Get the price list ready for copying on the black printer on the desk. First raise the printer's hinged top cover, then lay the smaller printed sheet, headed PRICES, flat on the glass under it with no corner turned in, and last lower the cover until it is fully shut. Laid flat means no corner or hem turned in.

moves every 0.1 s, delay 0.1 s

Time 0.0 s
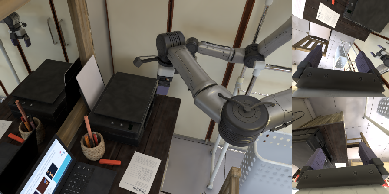C545 R561727530489599494596509475094e645683512 L518650420491599510509491599094e560613344

hold
B503500500
B511500500
B523500500
B536500500
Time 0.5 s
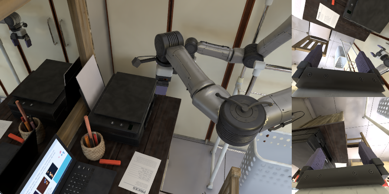C545 R559728531489599493596509475094e643683512 L516650420492599510509491599094e559613344

B546500501
B554500501
B561500501
B566500500
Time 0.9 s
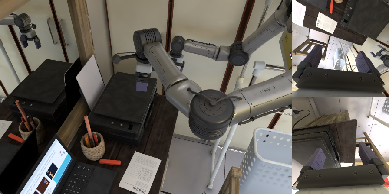C545 R539727536489599494596509475094e626683517 L496650425492599510508491599094e542613349

B568500500
B568500500
B567499501
B563499501
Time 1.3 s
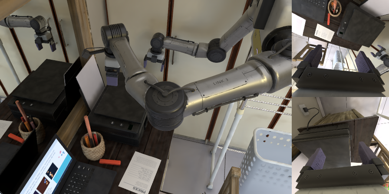C545 R511727543489599494596509475094e599683525 L469650433491599510508491599094e515613356

B556500501
B548500500
B539500500
B528500500
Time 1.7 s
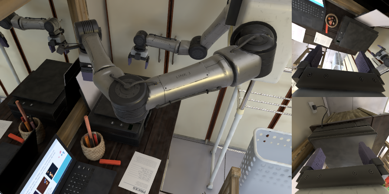C545 R489727549489599493596509475094e575683531 L447650439491599510508491599094e492613362

B516500500
hold
hold
hold
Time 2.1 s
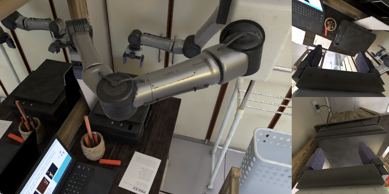C545 R483727551489599493596509475094e567683533 L441650440492599510508491599094e484613365

hold
hold
hold
R509495503 L507509503503503497496
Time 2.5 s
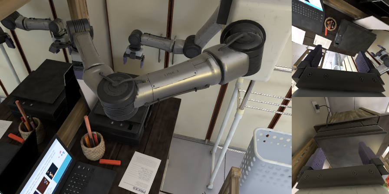C545 R484727551489599493596509475094e568683533 L442650440491599510508491599094e484613364

R519489507 L515519506506506494492
R532483511 L526531510509509490500
R538478513 L533538513512511488487
R543475514 L540542515516511486500
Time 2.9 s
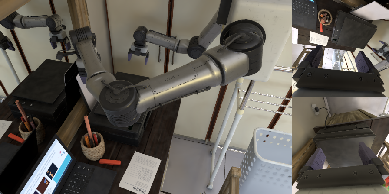C545 R493722554489599494596509475094e574685535 L449659443503598520516480597088e486618363

R544475515 L545543517518511484492
R543477514 L548542518520510484500
R538478513 L551539520521507484493
R530483510 L553535521523503484500
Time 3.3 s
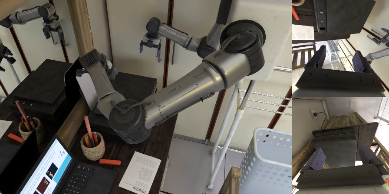C545 R511711560489599494596509475094e589688538 L468677450529586542523451584071e492633359

R520489507 L552531522524500484492
R510495504 L551528524524497484500
L550525526523493485491
L546524527522488486500
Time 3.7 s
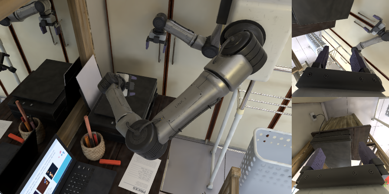C545 R518707562489599493596509475094e596688540 L490689460545559567507423563056e503650356

L542524527520484486490
L537524528517480487500
L532525527514477489488
L526528525510474491500
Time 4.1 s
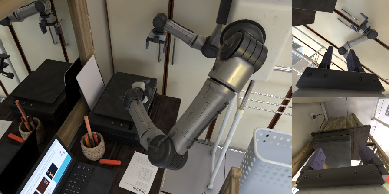C545 R518707562489599493596509475094e596688540 L507699471534530589478410538037e520668356

L520532521506472492488
L513535514501471494500
L506536505497472495488
L498532496494477497500
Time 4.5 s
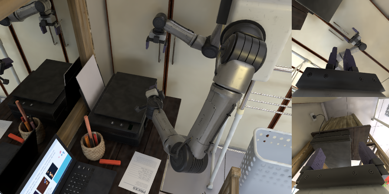C545 R518707562489599493596509475094e596688540 L514713479499522598457412519017e539680359

L493528488492482499500e454477496
L487527482490485501497
L491530484487483500500
L497531490484480500495
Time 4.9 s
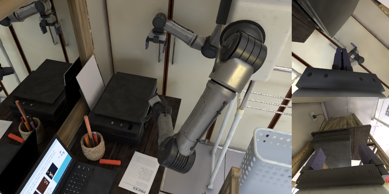C545 R518707562489599493596509475094e596688540 L511725474474533591451414518003e528674358

L503530494482478501500
R500499500 L511528496482477502500
L516527497482476501500
L517526497482476501500
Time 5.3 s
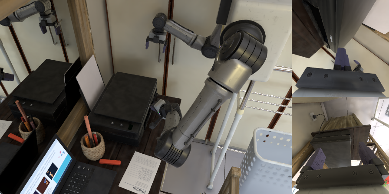C545 R518707562489599493596509475094e596688540 L514737471448552568446418522000e526676365

L507523499484477501500e522520534
L494520503486480501500
L483515506489484501500
L482511506492488501500
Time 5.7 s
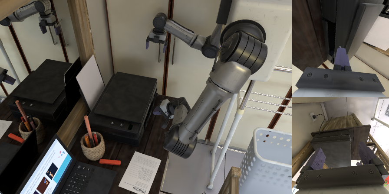C545 R518707562489599494596509475094e596688540 L514746471431563536441422522000e534684378

L487506503495493501500
hold
L498500500
hold
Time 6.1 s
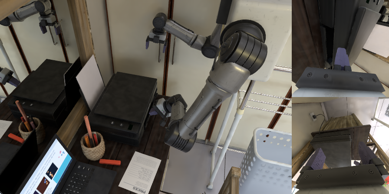C545 R518707562489599494596509475094e596688540 L510749472428564526440423522000e535686386

hold
L498500501
L496500501
L495500502
L494500502
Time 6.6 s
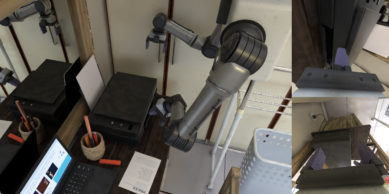C545 R518707562489599493596509475094e596688540 L509749472428564526440423522000e535686386

L494501502
L494501501
L495501501
L495500501
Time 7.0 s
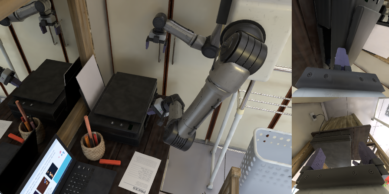C545 R518707562489599493596509475094e596688540 L507749473428564526440423522000e534685387

L495500502
L494500502
L494500502
L493500501
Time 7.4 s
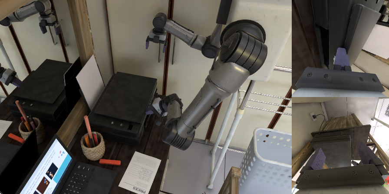C545 R518707562489599493596509475094e596688540 L505749474428564526440423522000e533685387

L499500500
hold
hold
hold
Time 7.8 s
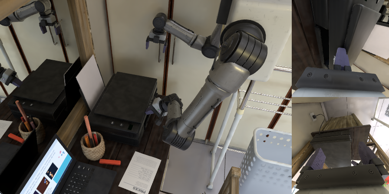C545 R518707562489599493596509475094e596688540 L505749474428564526440423522000e533685387

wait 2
L497500500
L496499501
L496494501
L496488501
L495480501
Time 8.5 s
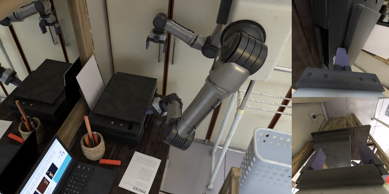C545 R518707562489599493596509475094e596688540 L505748474428565526439424522000e533685387

L494475501
L493472501
L492472502
L492476502
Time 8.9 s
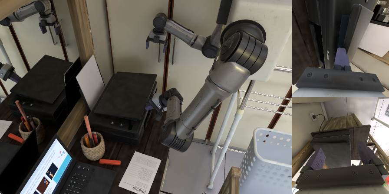C545 R518707562489599493596509475094e596688540 L504739474428565526439424522000e531684385

L494482501e492495498
L499488500
L503496499
L506515498
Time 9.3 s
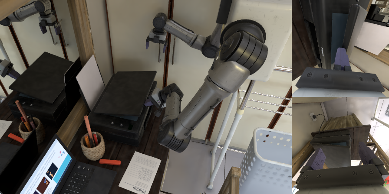C545 R518707562489599493596509475094e596688540 L504732474428564526440423522000e529682383

L509531498
L506525499
hold
hold
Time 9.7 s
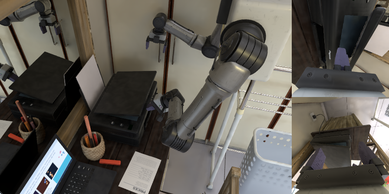C545 R518707562489599493596509475094e596688540 L506741473428564526440423522000e532684384

L500500499
L499500500
L491499502
L481496505
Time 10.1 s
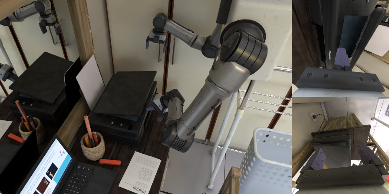C545 R518707562489599493596509475094e596688540 L506741473428564526440423522000e532684384

L478482506e484492501
L481466506501501501500e480490496
L481453505501502503500e478487493
L476447506501503503500
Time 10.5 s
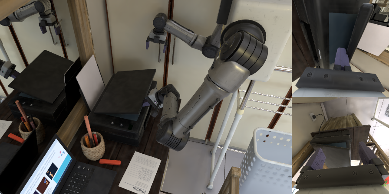C545 R518707562489599493597509475094e596688540 L499732475428564527440423522000e527682384

L471447507501503503500
L467450508501502503500
L463453509501502503500
L459456510501502503500
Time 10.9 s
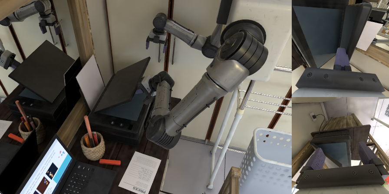C545 R518707562489599493596509475094e596688540 L489711478426561530444420523000e518676383

L455461511501503504500e472478506
L453465512e472476507
L451468512501502503500e475477508
L453473512502502503500e479480509
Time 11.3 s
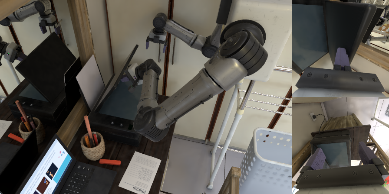C545 R518707562489599493596509475094e596688540 L472695483425557533448418523000e508668385

L462481510
L471487507501501502500
L484493504
hold
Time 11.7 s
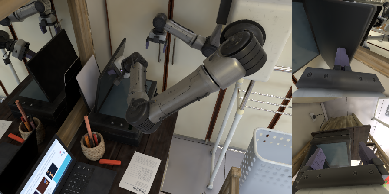C545 R518707562489599494596509475094e596688540 L458689487424555536450416523000e501661389

hold
hold
L509504494499500499510
L520511487499500498508
L532520480498499497500
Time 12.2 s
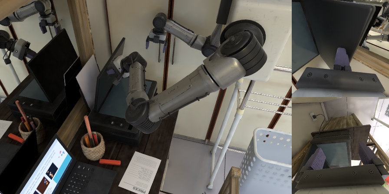C545 R518707562489599494596509475094e596688540 L458688486424555536450416523000e501661388

L538523476498499497510
L539525473498499496500
L536526470498498496507e518510474
L530529466499498496500e517507470
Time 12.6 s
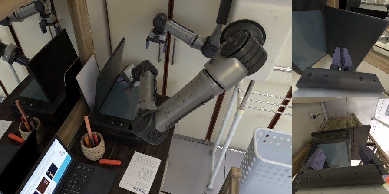C545 R518707562489599493596509475094e596688540 L473697476427559533446420525006e508667379

L522530462499499497517
L517531458499499497500
L515531457499499498507
L514531457499499498500
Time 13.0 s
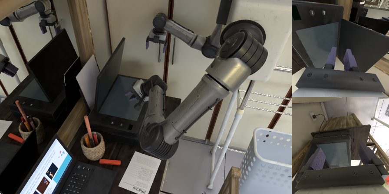C545 R518707562489599493596509475094e596688540 L483710461429563531442423525025e515669366

L513532457498499497507
L513532457499499497500
L513532457499499498504e516493472
L511533458499499498500
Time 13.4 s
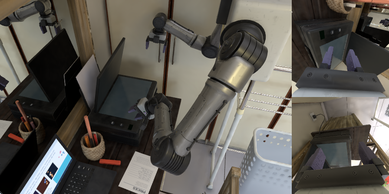C545 R518707562489599493596509475094e596688540 L488723443431566529438425525039e523667352

L507535459499499498500
L504537461
L502538462499500499500
L500539462499500498500
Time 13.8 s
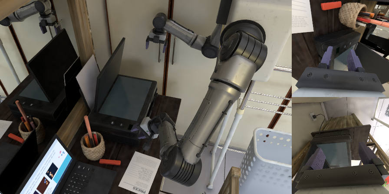C545 R518707562489599493596509475094e596688540 L492737426432568527436427525043e529665342

L500539462
L500539463e509502497
L501538466500500499500
L500533475
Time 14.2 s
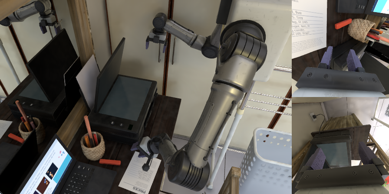C545 R518707562489599493596509475094e596688540 L491754410433570527435428526043e534666339

L501528483
L501525491
L500523495499499499500
L500521499
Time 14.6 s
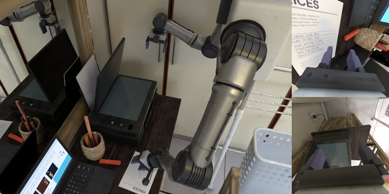C545 R518707562489599493596509475094e596688540 L492766402434570527435429526043e538669342

L499518500
L500511500
hold
hold
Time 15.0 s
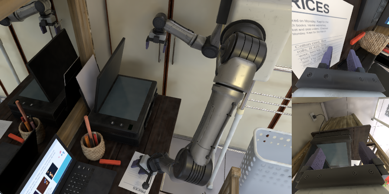C545 R518707562489599494596509475094e596688540 L491774402434571526434429526043e539674347

hold
L500501500
L500503500
L500505500
L500506500
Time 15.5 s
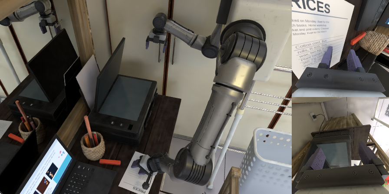C545 R518707562489599493596509475094e596688540 L491774401434571526434429526043e539674347

L500506500
L500506500
L500500500
hold
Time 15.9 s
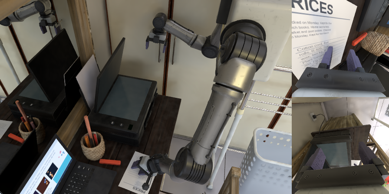C545 R518707562489599493596509475094e596688540 L491776401434571526434429526042e540675349

hold
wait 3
L500501500
L501502500
L505503496
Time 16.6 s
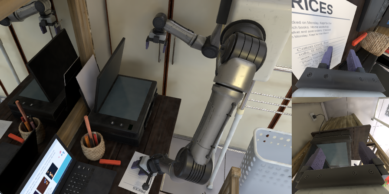C545 R518707562489599493596509475094e596688540 L491776401434571526434429526043e540675348

L510502491500499500500
L519502482500497500500
L525503476500496500500
L528503473500495500500
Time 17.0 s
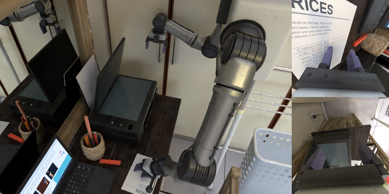C545 R518707562489599493596509475094e596688540 L496776397433570524434429524042e542674346

L529502472500495500500
L526503476500496499500
L520501481500497499500
L512496490
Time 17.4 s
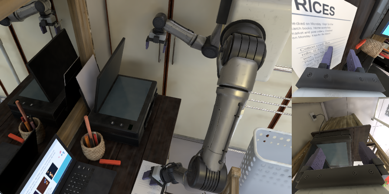C545 R518707562489599493596509475094e596688540 L506776387432570520433429520042e549672340

L509489495500499500516
L519485494501500505500e507492488
L536488490502500509500
L547494488503500511500
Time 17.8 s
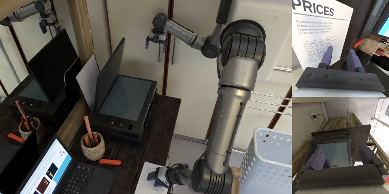C545 R518707562489599493596509475094e596688540 L512771384429567520435426519043e551669335

L544498489503500511500
L527500493502500508500
hold
hold
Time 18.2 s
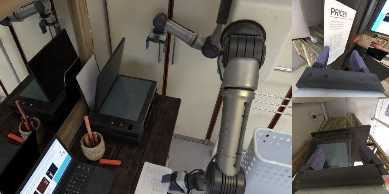C545 R518707562489599493596509475094e596688540 L527771380421557522445418516059e561670334

L499500500
hold
hold
hold
L510504497501501502500
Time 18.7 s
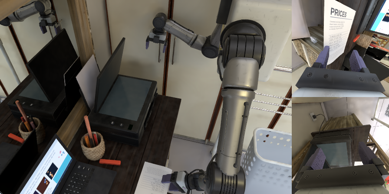C545 R518707562489599493596509475094e596688540 L527771380421557522445418516059e561671334

L517509495501502504500
L515518496502502505500
L502523500502501507500
L490521503502500507500
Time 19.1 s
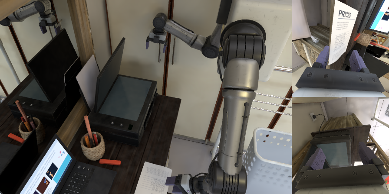C545 R518707562489599493596509475094e596688540 L532774378419553525449415515059e564674337

L485514505502500506500
L483508504501499505500
L485506504501500504500
L490504503
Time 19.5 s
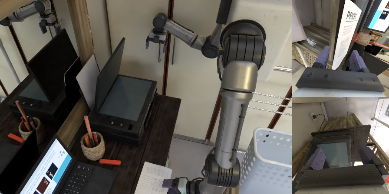C545 R518707562489599494596509475094e596688540 L526781380414544526458410513059e564681348

L496501501500500501500
hold
L501500500500500500460
L500500500500500500460
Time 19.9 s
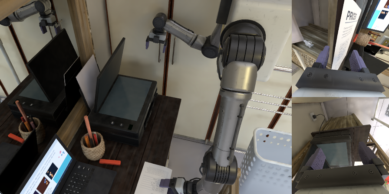C545 R518707562489599493596509475094e596688540 L524782380413542527460409512059e564682351

L500500500500500500460
L500500500500500500460
L500500500500500500460
L500500500500500500464
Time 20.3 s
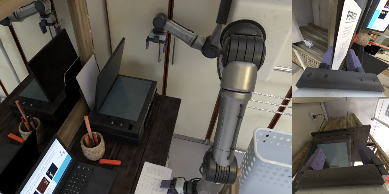C545 R518707562489599493596509475094e596688540 L524782380413542527460409512036e564682351

hold
hold
hold
hold
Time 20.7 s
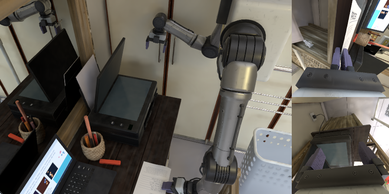C545 R518707562489599493596509475094e596688540 L524781381413541527460409512006e564682351

L503506499
L503501499
L503495499
L502485499
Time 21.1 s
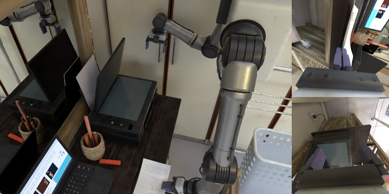C545 R518707562489599493596509475094e596688540 L524780381412540527462408512002e564682350

L500477500
L499483500
L500493500
hold
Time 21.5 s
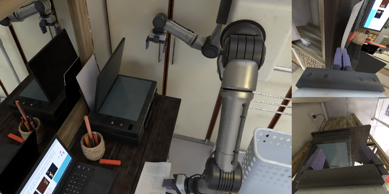C545 R518707562489599493596509475094e596688540 L524773380413543526459410513002e563676341

hold
hold
hold
hold
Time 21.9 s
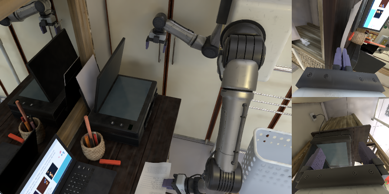C545 R518707562489599493596509475094e596688540 L524773380413542527460409512002e563676341

hold
hold
L501489503500499500500
L501476505e496486482
L502463507500499499500e494478473
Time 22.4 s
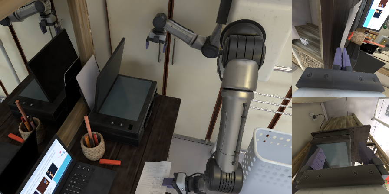C545 R518707562489599494596509475094e596688540 L524770381413542526459409512002e563676340

L501455511
L501453522500499499500
L500456531
L497464542500500500500
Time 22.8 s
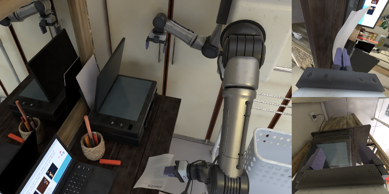C545 R518707562489599493596509475094e596688540 L525752388414544524457410512002e561666329

L495472548
L495476552500500500500e496514515
L495477552500500499500
L495477551
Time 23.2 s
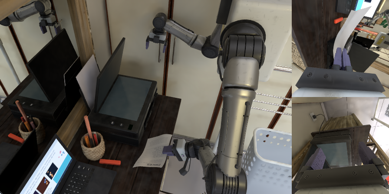C545 R518707562489599494596509475094e596688540 L524740408414545524457410512002e560668331

L495477551
L496476552500500499500
L495476552e495521531
L495477552e494520534
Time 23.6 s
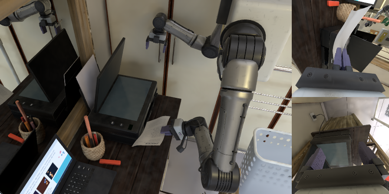C545 R518707562489599494596509475094e596688540 L522730429415546524456411512002e560676341

L495477551e495520538
L494478552500500499500
L490480552
L484484551
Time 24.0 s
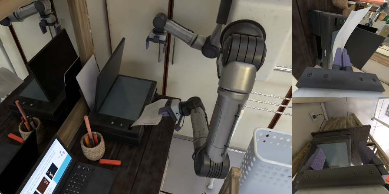C545 R518707562489599494596509475094e596688540 L520721451415547524455412512002e558684357

L478489550500500499500
L474493549e482509547
L473495548e480505547
L472495548499501499500
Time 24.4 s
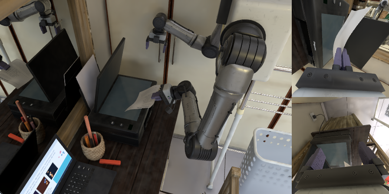C545 R518707562489599494596509475094e596688540 L510717472415547524455412513002e554690377

L472496547
L467498545500500499500
L463502539
L456507531500500499500
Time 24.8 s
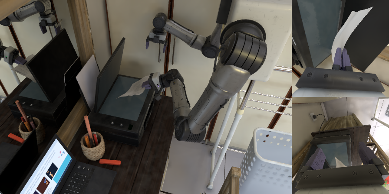C545 R518707562489599494596509475094e596688540 L497716491416548523454412513002e546690397

L453511523e474488528
L457511516500501498500e475487522
L465511512
L483516506500500498500
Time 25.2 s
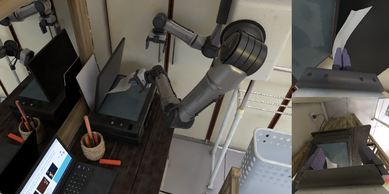C545 R518707562489599494596509475094e596688540 L479719501416550524452413514002e537685410

L500521499499500497500
L514524495498500495500
L518523494498500494500
L518523495499500494500
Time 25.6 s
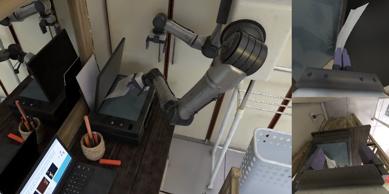C545 R518707562489599493596509475094e596688540 L480728501419554523448416515002e536685413

L517524495499500494500
L515526495499500495500
L512526497498500495500
L509525497498500495500
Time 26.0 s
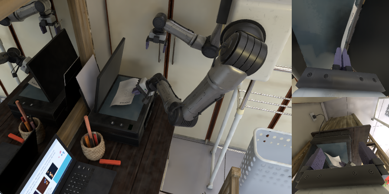C545 R518707562489599493596509475094e596688540 L486738499423560522442420516002e541686413

L506520498499500496500
L503512499
L501504500
hold
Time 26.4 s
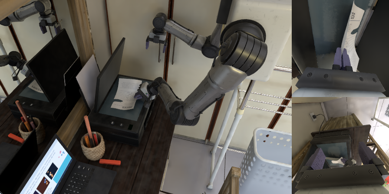C545 R518707562489599493596509475094e596688540 L489745498426564521439423518002e543687415

hold
hold
hold
L500500500500500500513
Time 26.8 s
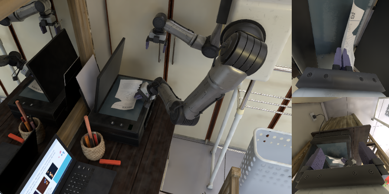C545 R518707562489599493596509475094e596688540 L489745498426564521439423518002e543687415

hold
hold
hold
hold
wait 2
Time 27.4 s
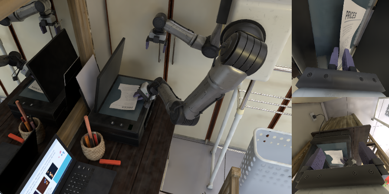C545 R518707562489599493596509475094e596688540 L489745498426564521439423518015e543687415

L506499498
L516499495
L522494494
L521484495e506505485
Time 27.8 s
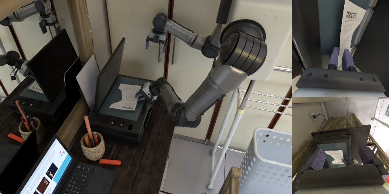C545 R518707562489599493596509475094e596688540 L493745497426564521438423518015e544688413

L514476497
L508476497
L504483499
hold
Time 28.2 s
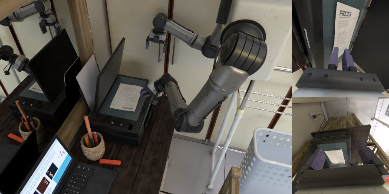C545 R518707562489599493596509475094e596688540 L498735496426564521438423518015e546689407

L499498500
hold
hold
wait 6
L497502508500501499497
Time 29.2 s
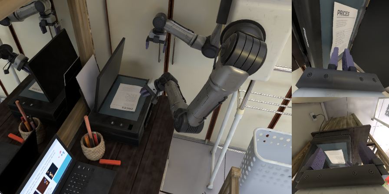C545 R518707562489599493596509475094e596688540 L498734496426564521439423518015e546689407

L494505518499502498500
L491506528499503497500
L489508535499503496500
L488509537499504496500
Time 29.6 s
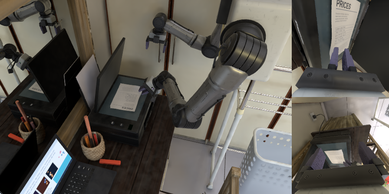C545 R518707562489599494596509475094e596688540 L496736502428566522437425520015e544688414

L489508535499504496488e485482538
L494505521e481484523
L497501508e480489508
Le481492500
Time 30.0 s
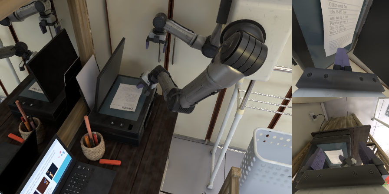C545 R518707562489599494596509475094e596688540 L492739516432569524435428524000e539681428

Le481492499
L499502501500500499500e485491503
L498509506500501499500e494492511
L498514509500501498500
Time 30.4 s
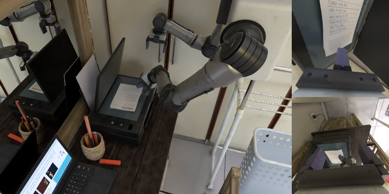C545 R518707562489599493596509475094e596688540 L492740516432570524435428524000e532678429

L499515507
L499512502
L500508499
hold
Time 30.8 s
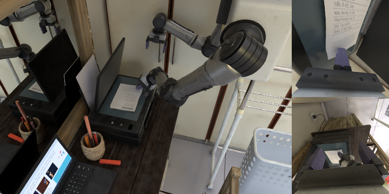C545 R518707562489599494596509475094e596688540 L491745518434571525434429524000e533676435

hold
hold
hold
Le492494502
Le486490504
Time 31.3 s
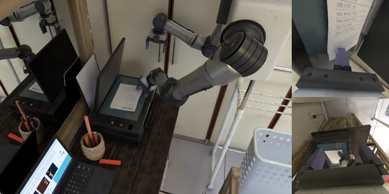C545 R518707562489599493596509475094e596688540 L491746518434571525434429524000e534676435

Le484488505
L500500500e485488506
Le486488507
Le487487508
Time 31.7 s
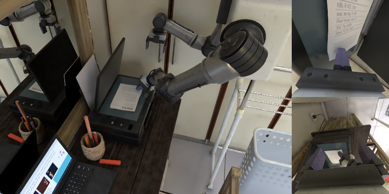C545 R518707562489599493596509475094e596688540 L491746518434571525434429524000e528671437

Le488487508
L499501500e492489508
L500503500e498495506
L500505500e503499504
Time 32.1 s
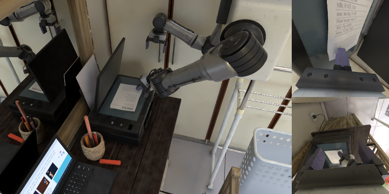C545 R518707562489599493596509475094e596688540 L491746518434570525434429524000e523666440

L501506500
L501506500
L501506500
L500500500
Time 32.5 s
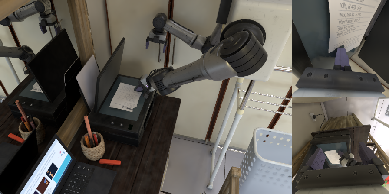C545 R518707562489599493596509475094e596688540 L491748518434570525434429524000e525666442

hold
hold
hold
hold
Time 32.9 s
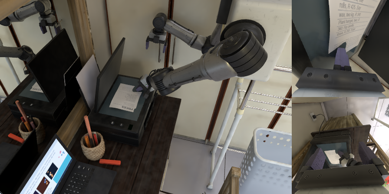C545 R518707562489599493596509475094e596688540 L491748518434571525434429524000e524666442

hold
L501501500
L501502500
hold
L503502501
L504502503
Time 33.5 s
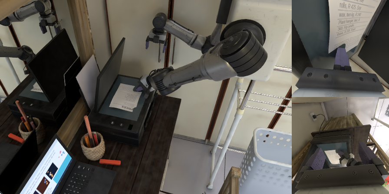C545 R518707562489599493596509475094e596688540 L491748518434571525434429524000e525666442

L506502505
L507502505
L507502505
L505503504
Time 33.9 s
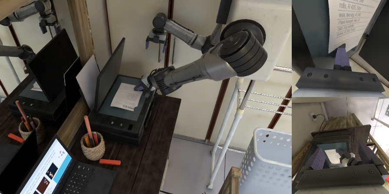C545 R518707562489599493596509475094e596688540 L493748520433570525434429524000e526666443

L504501503
L503495502
L502487501
L500477500
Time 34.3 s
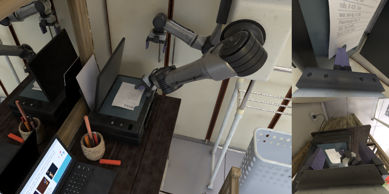C545 R518707562489599493596509475094e596688540 L494747521434571525434429524000e527666444

L499472500
L499480500
hold
hold
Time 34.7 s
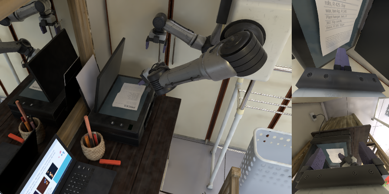C545 R518707562489599493596509475094e596688540 L494738521434571525434429524000e519664440

hold
L496491495500501501500
L492480488e477490484
L485468480e466484475
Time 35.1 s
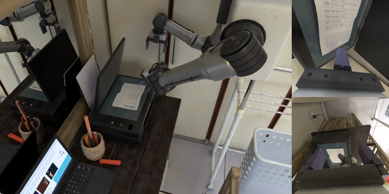C545 R518707562489599494596509475094e596688540 L494737521434571525434429525000e518663438

L482462477500500501500e464481470
L480458475500501501500e465479467
L480456474500501501500e467477467
L480455474e470475467
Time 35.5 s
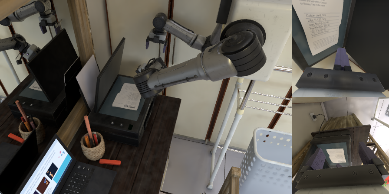C545 R518707562489599493596509475094e596688540 L487722512433570526435428525000e504656427

L481456474500500501500e473475468
L480455474500501501500e475473468
L480456474500501501500e478473468
L480456474501501501500e481472468
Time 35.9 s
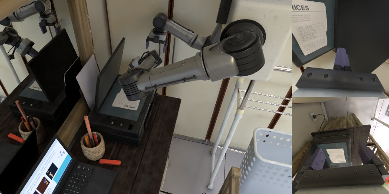C545 R518707562489599493596509475094e596688540 L479703501432569527436427526000e492645413

L480456474e483471468
L480456474500500501500e485470469
L478457476500500501500
L470465486500501500500
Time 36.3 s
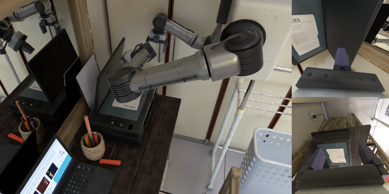C545 R518707562489599493596509475094e596688540 L471684490432568528437426526000e484633400

L461474497499501499500
L454481507499500498500
L453489511499500497500
L462507510e499496513
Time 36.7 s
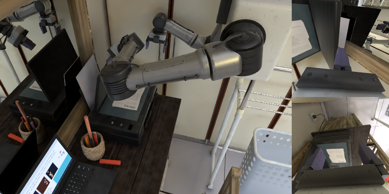C545 R518707562489599493596509475094e596688540 L456672488433569528437427527000e481624395

L477525506499500499500
L502535500500500499500
L523535494
L539530489
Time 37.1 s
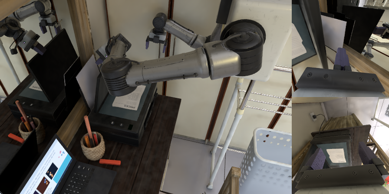C545 R518707562489599494596509475094e596688540 L446679490435571527435429528000e482626399

L547527487e507520490
L549533486e508522493
L546536487
L542539488
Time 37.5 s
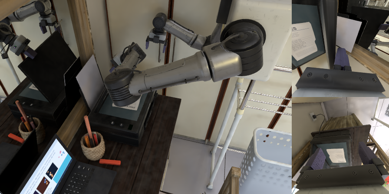C545 R518707562489599493596509475094e596688540 L464688485435570528435429527000e484633395

L539542488
L537542490
L535543491e516528502
L530546492e517527504
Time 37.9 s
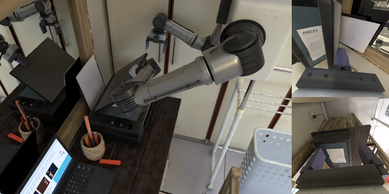C545 R518707562489599493596509475094e596688540 L480704480435571528435429527000e490646393

L526547493e518527504
L521548494e519527505
L516547495e519525506
L511541497e517520506
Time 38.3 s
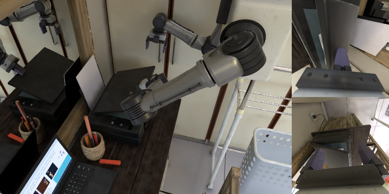C545 R518707562489599493596509475094e596688540 L491724478435570528435429527000e498657394

L507533498e514515506
L503526499
L502521499
L501513499
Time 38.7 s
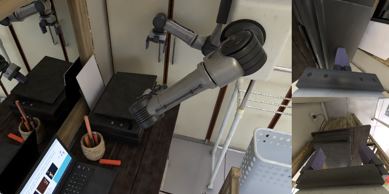C545 R518707562489599494596509475094e596688540 L494739477435570528435429527000e504664397

L501507499
L500504500
L500504500
L500504500
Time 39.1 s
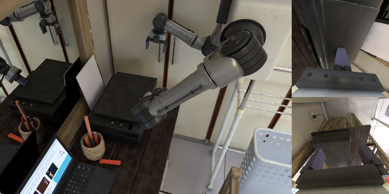C545 R518707562489599493596509475094e596688540 L495743476435571528435429527000e506666398

L501512500
hold
L500502500
L500502500
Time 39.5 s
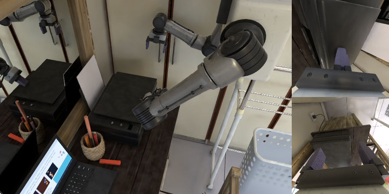C545 R518707562489599493596509475094e596688540 L495744476434570528435429527000e506667398

hold
hold
L502493500500500500513
L505483498500500500538
L512473493e490490490
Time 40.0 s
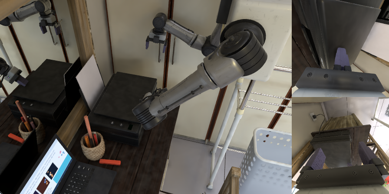C545 R518707562489599493596509475094e596688540 L495743476435570528435429527000e506666397

L519469488500500500540
L528471483500500500540
L533474479500500500540
L533478478500500500540
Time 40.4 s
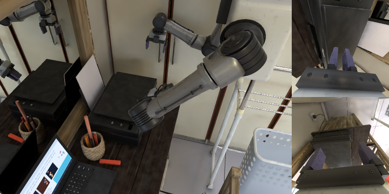C545 R518707562489599493596509475094e596688540 L503731472435570528435429527021e503663392

L529480481500500500540e502501487
L523485486500500500540e501500492
L515490490500500500540
L508495495500499500537
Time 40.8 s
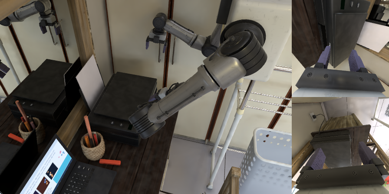C545 R518707562489599493596509475094e596688540 L515723464435571528435429528057e504663386

L503498498
hold
hold
hold
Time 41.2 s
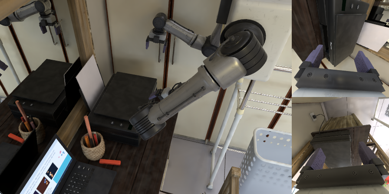C545 R518707562489599493596509475094e596688540 L517722462435571527435429527093e504664385

hold
hold
hold
hold
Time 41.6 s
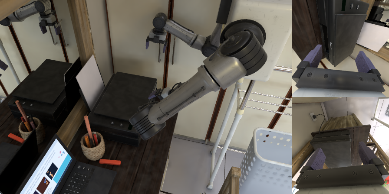C545 R518707562489599493596509475094e596688540 L517722462435571527435429527094e504664385

hold
hold
hold
hold
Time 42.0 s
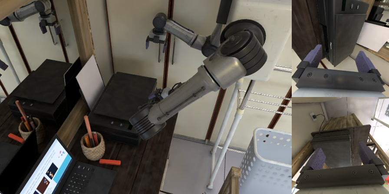C545 R518707562489599493596509475094e596688540 L517722462435571527435429527094e504664385

done
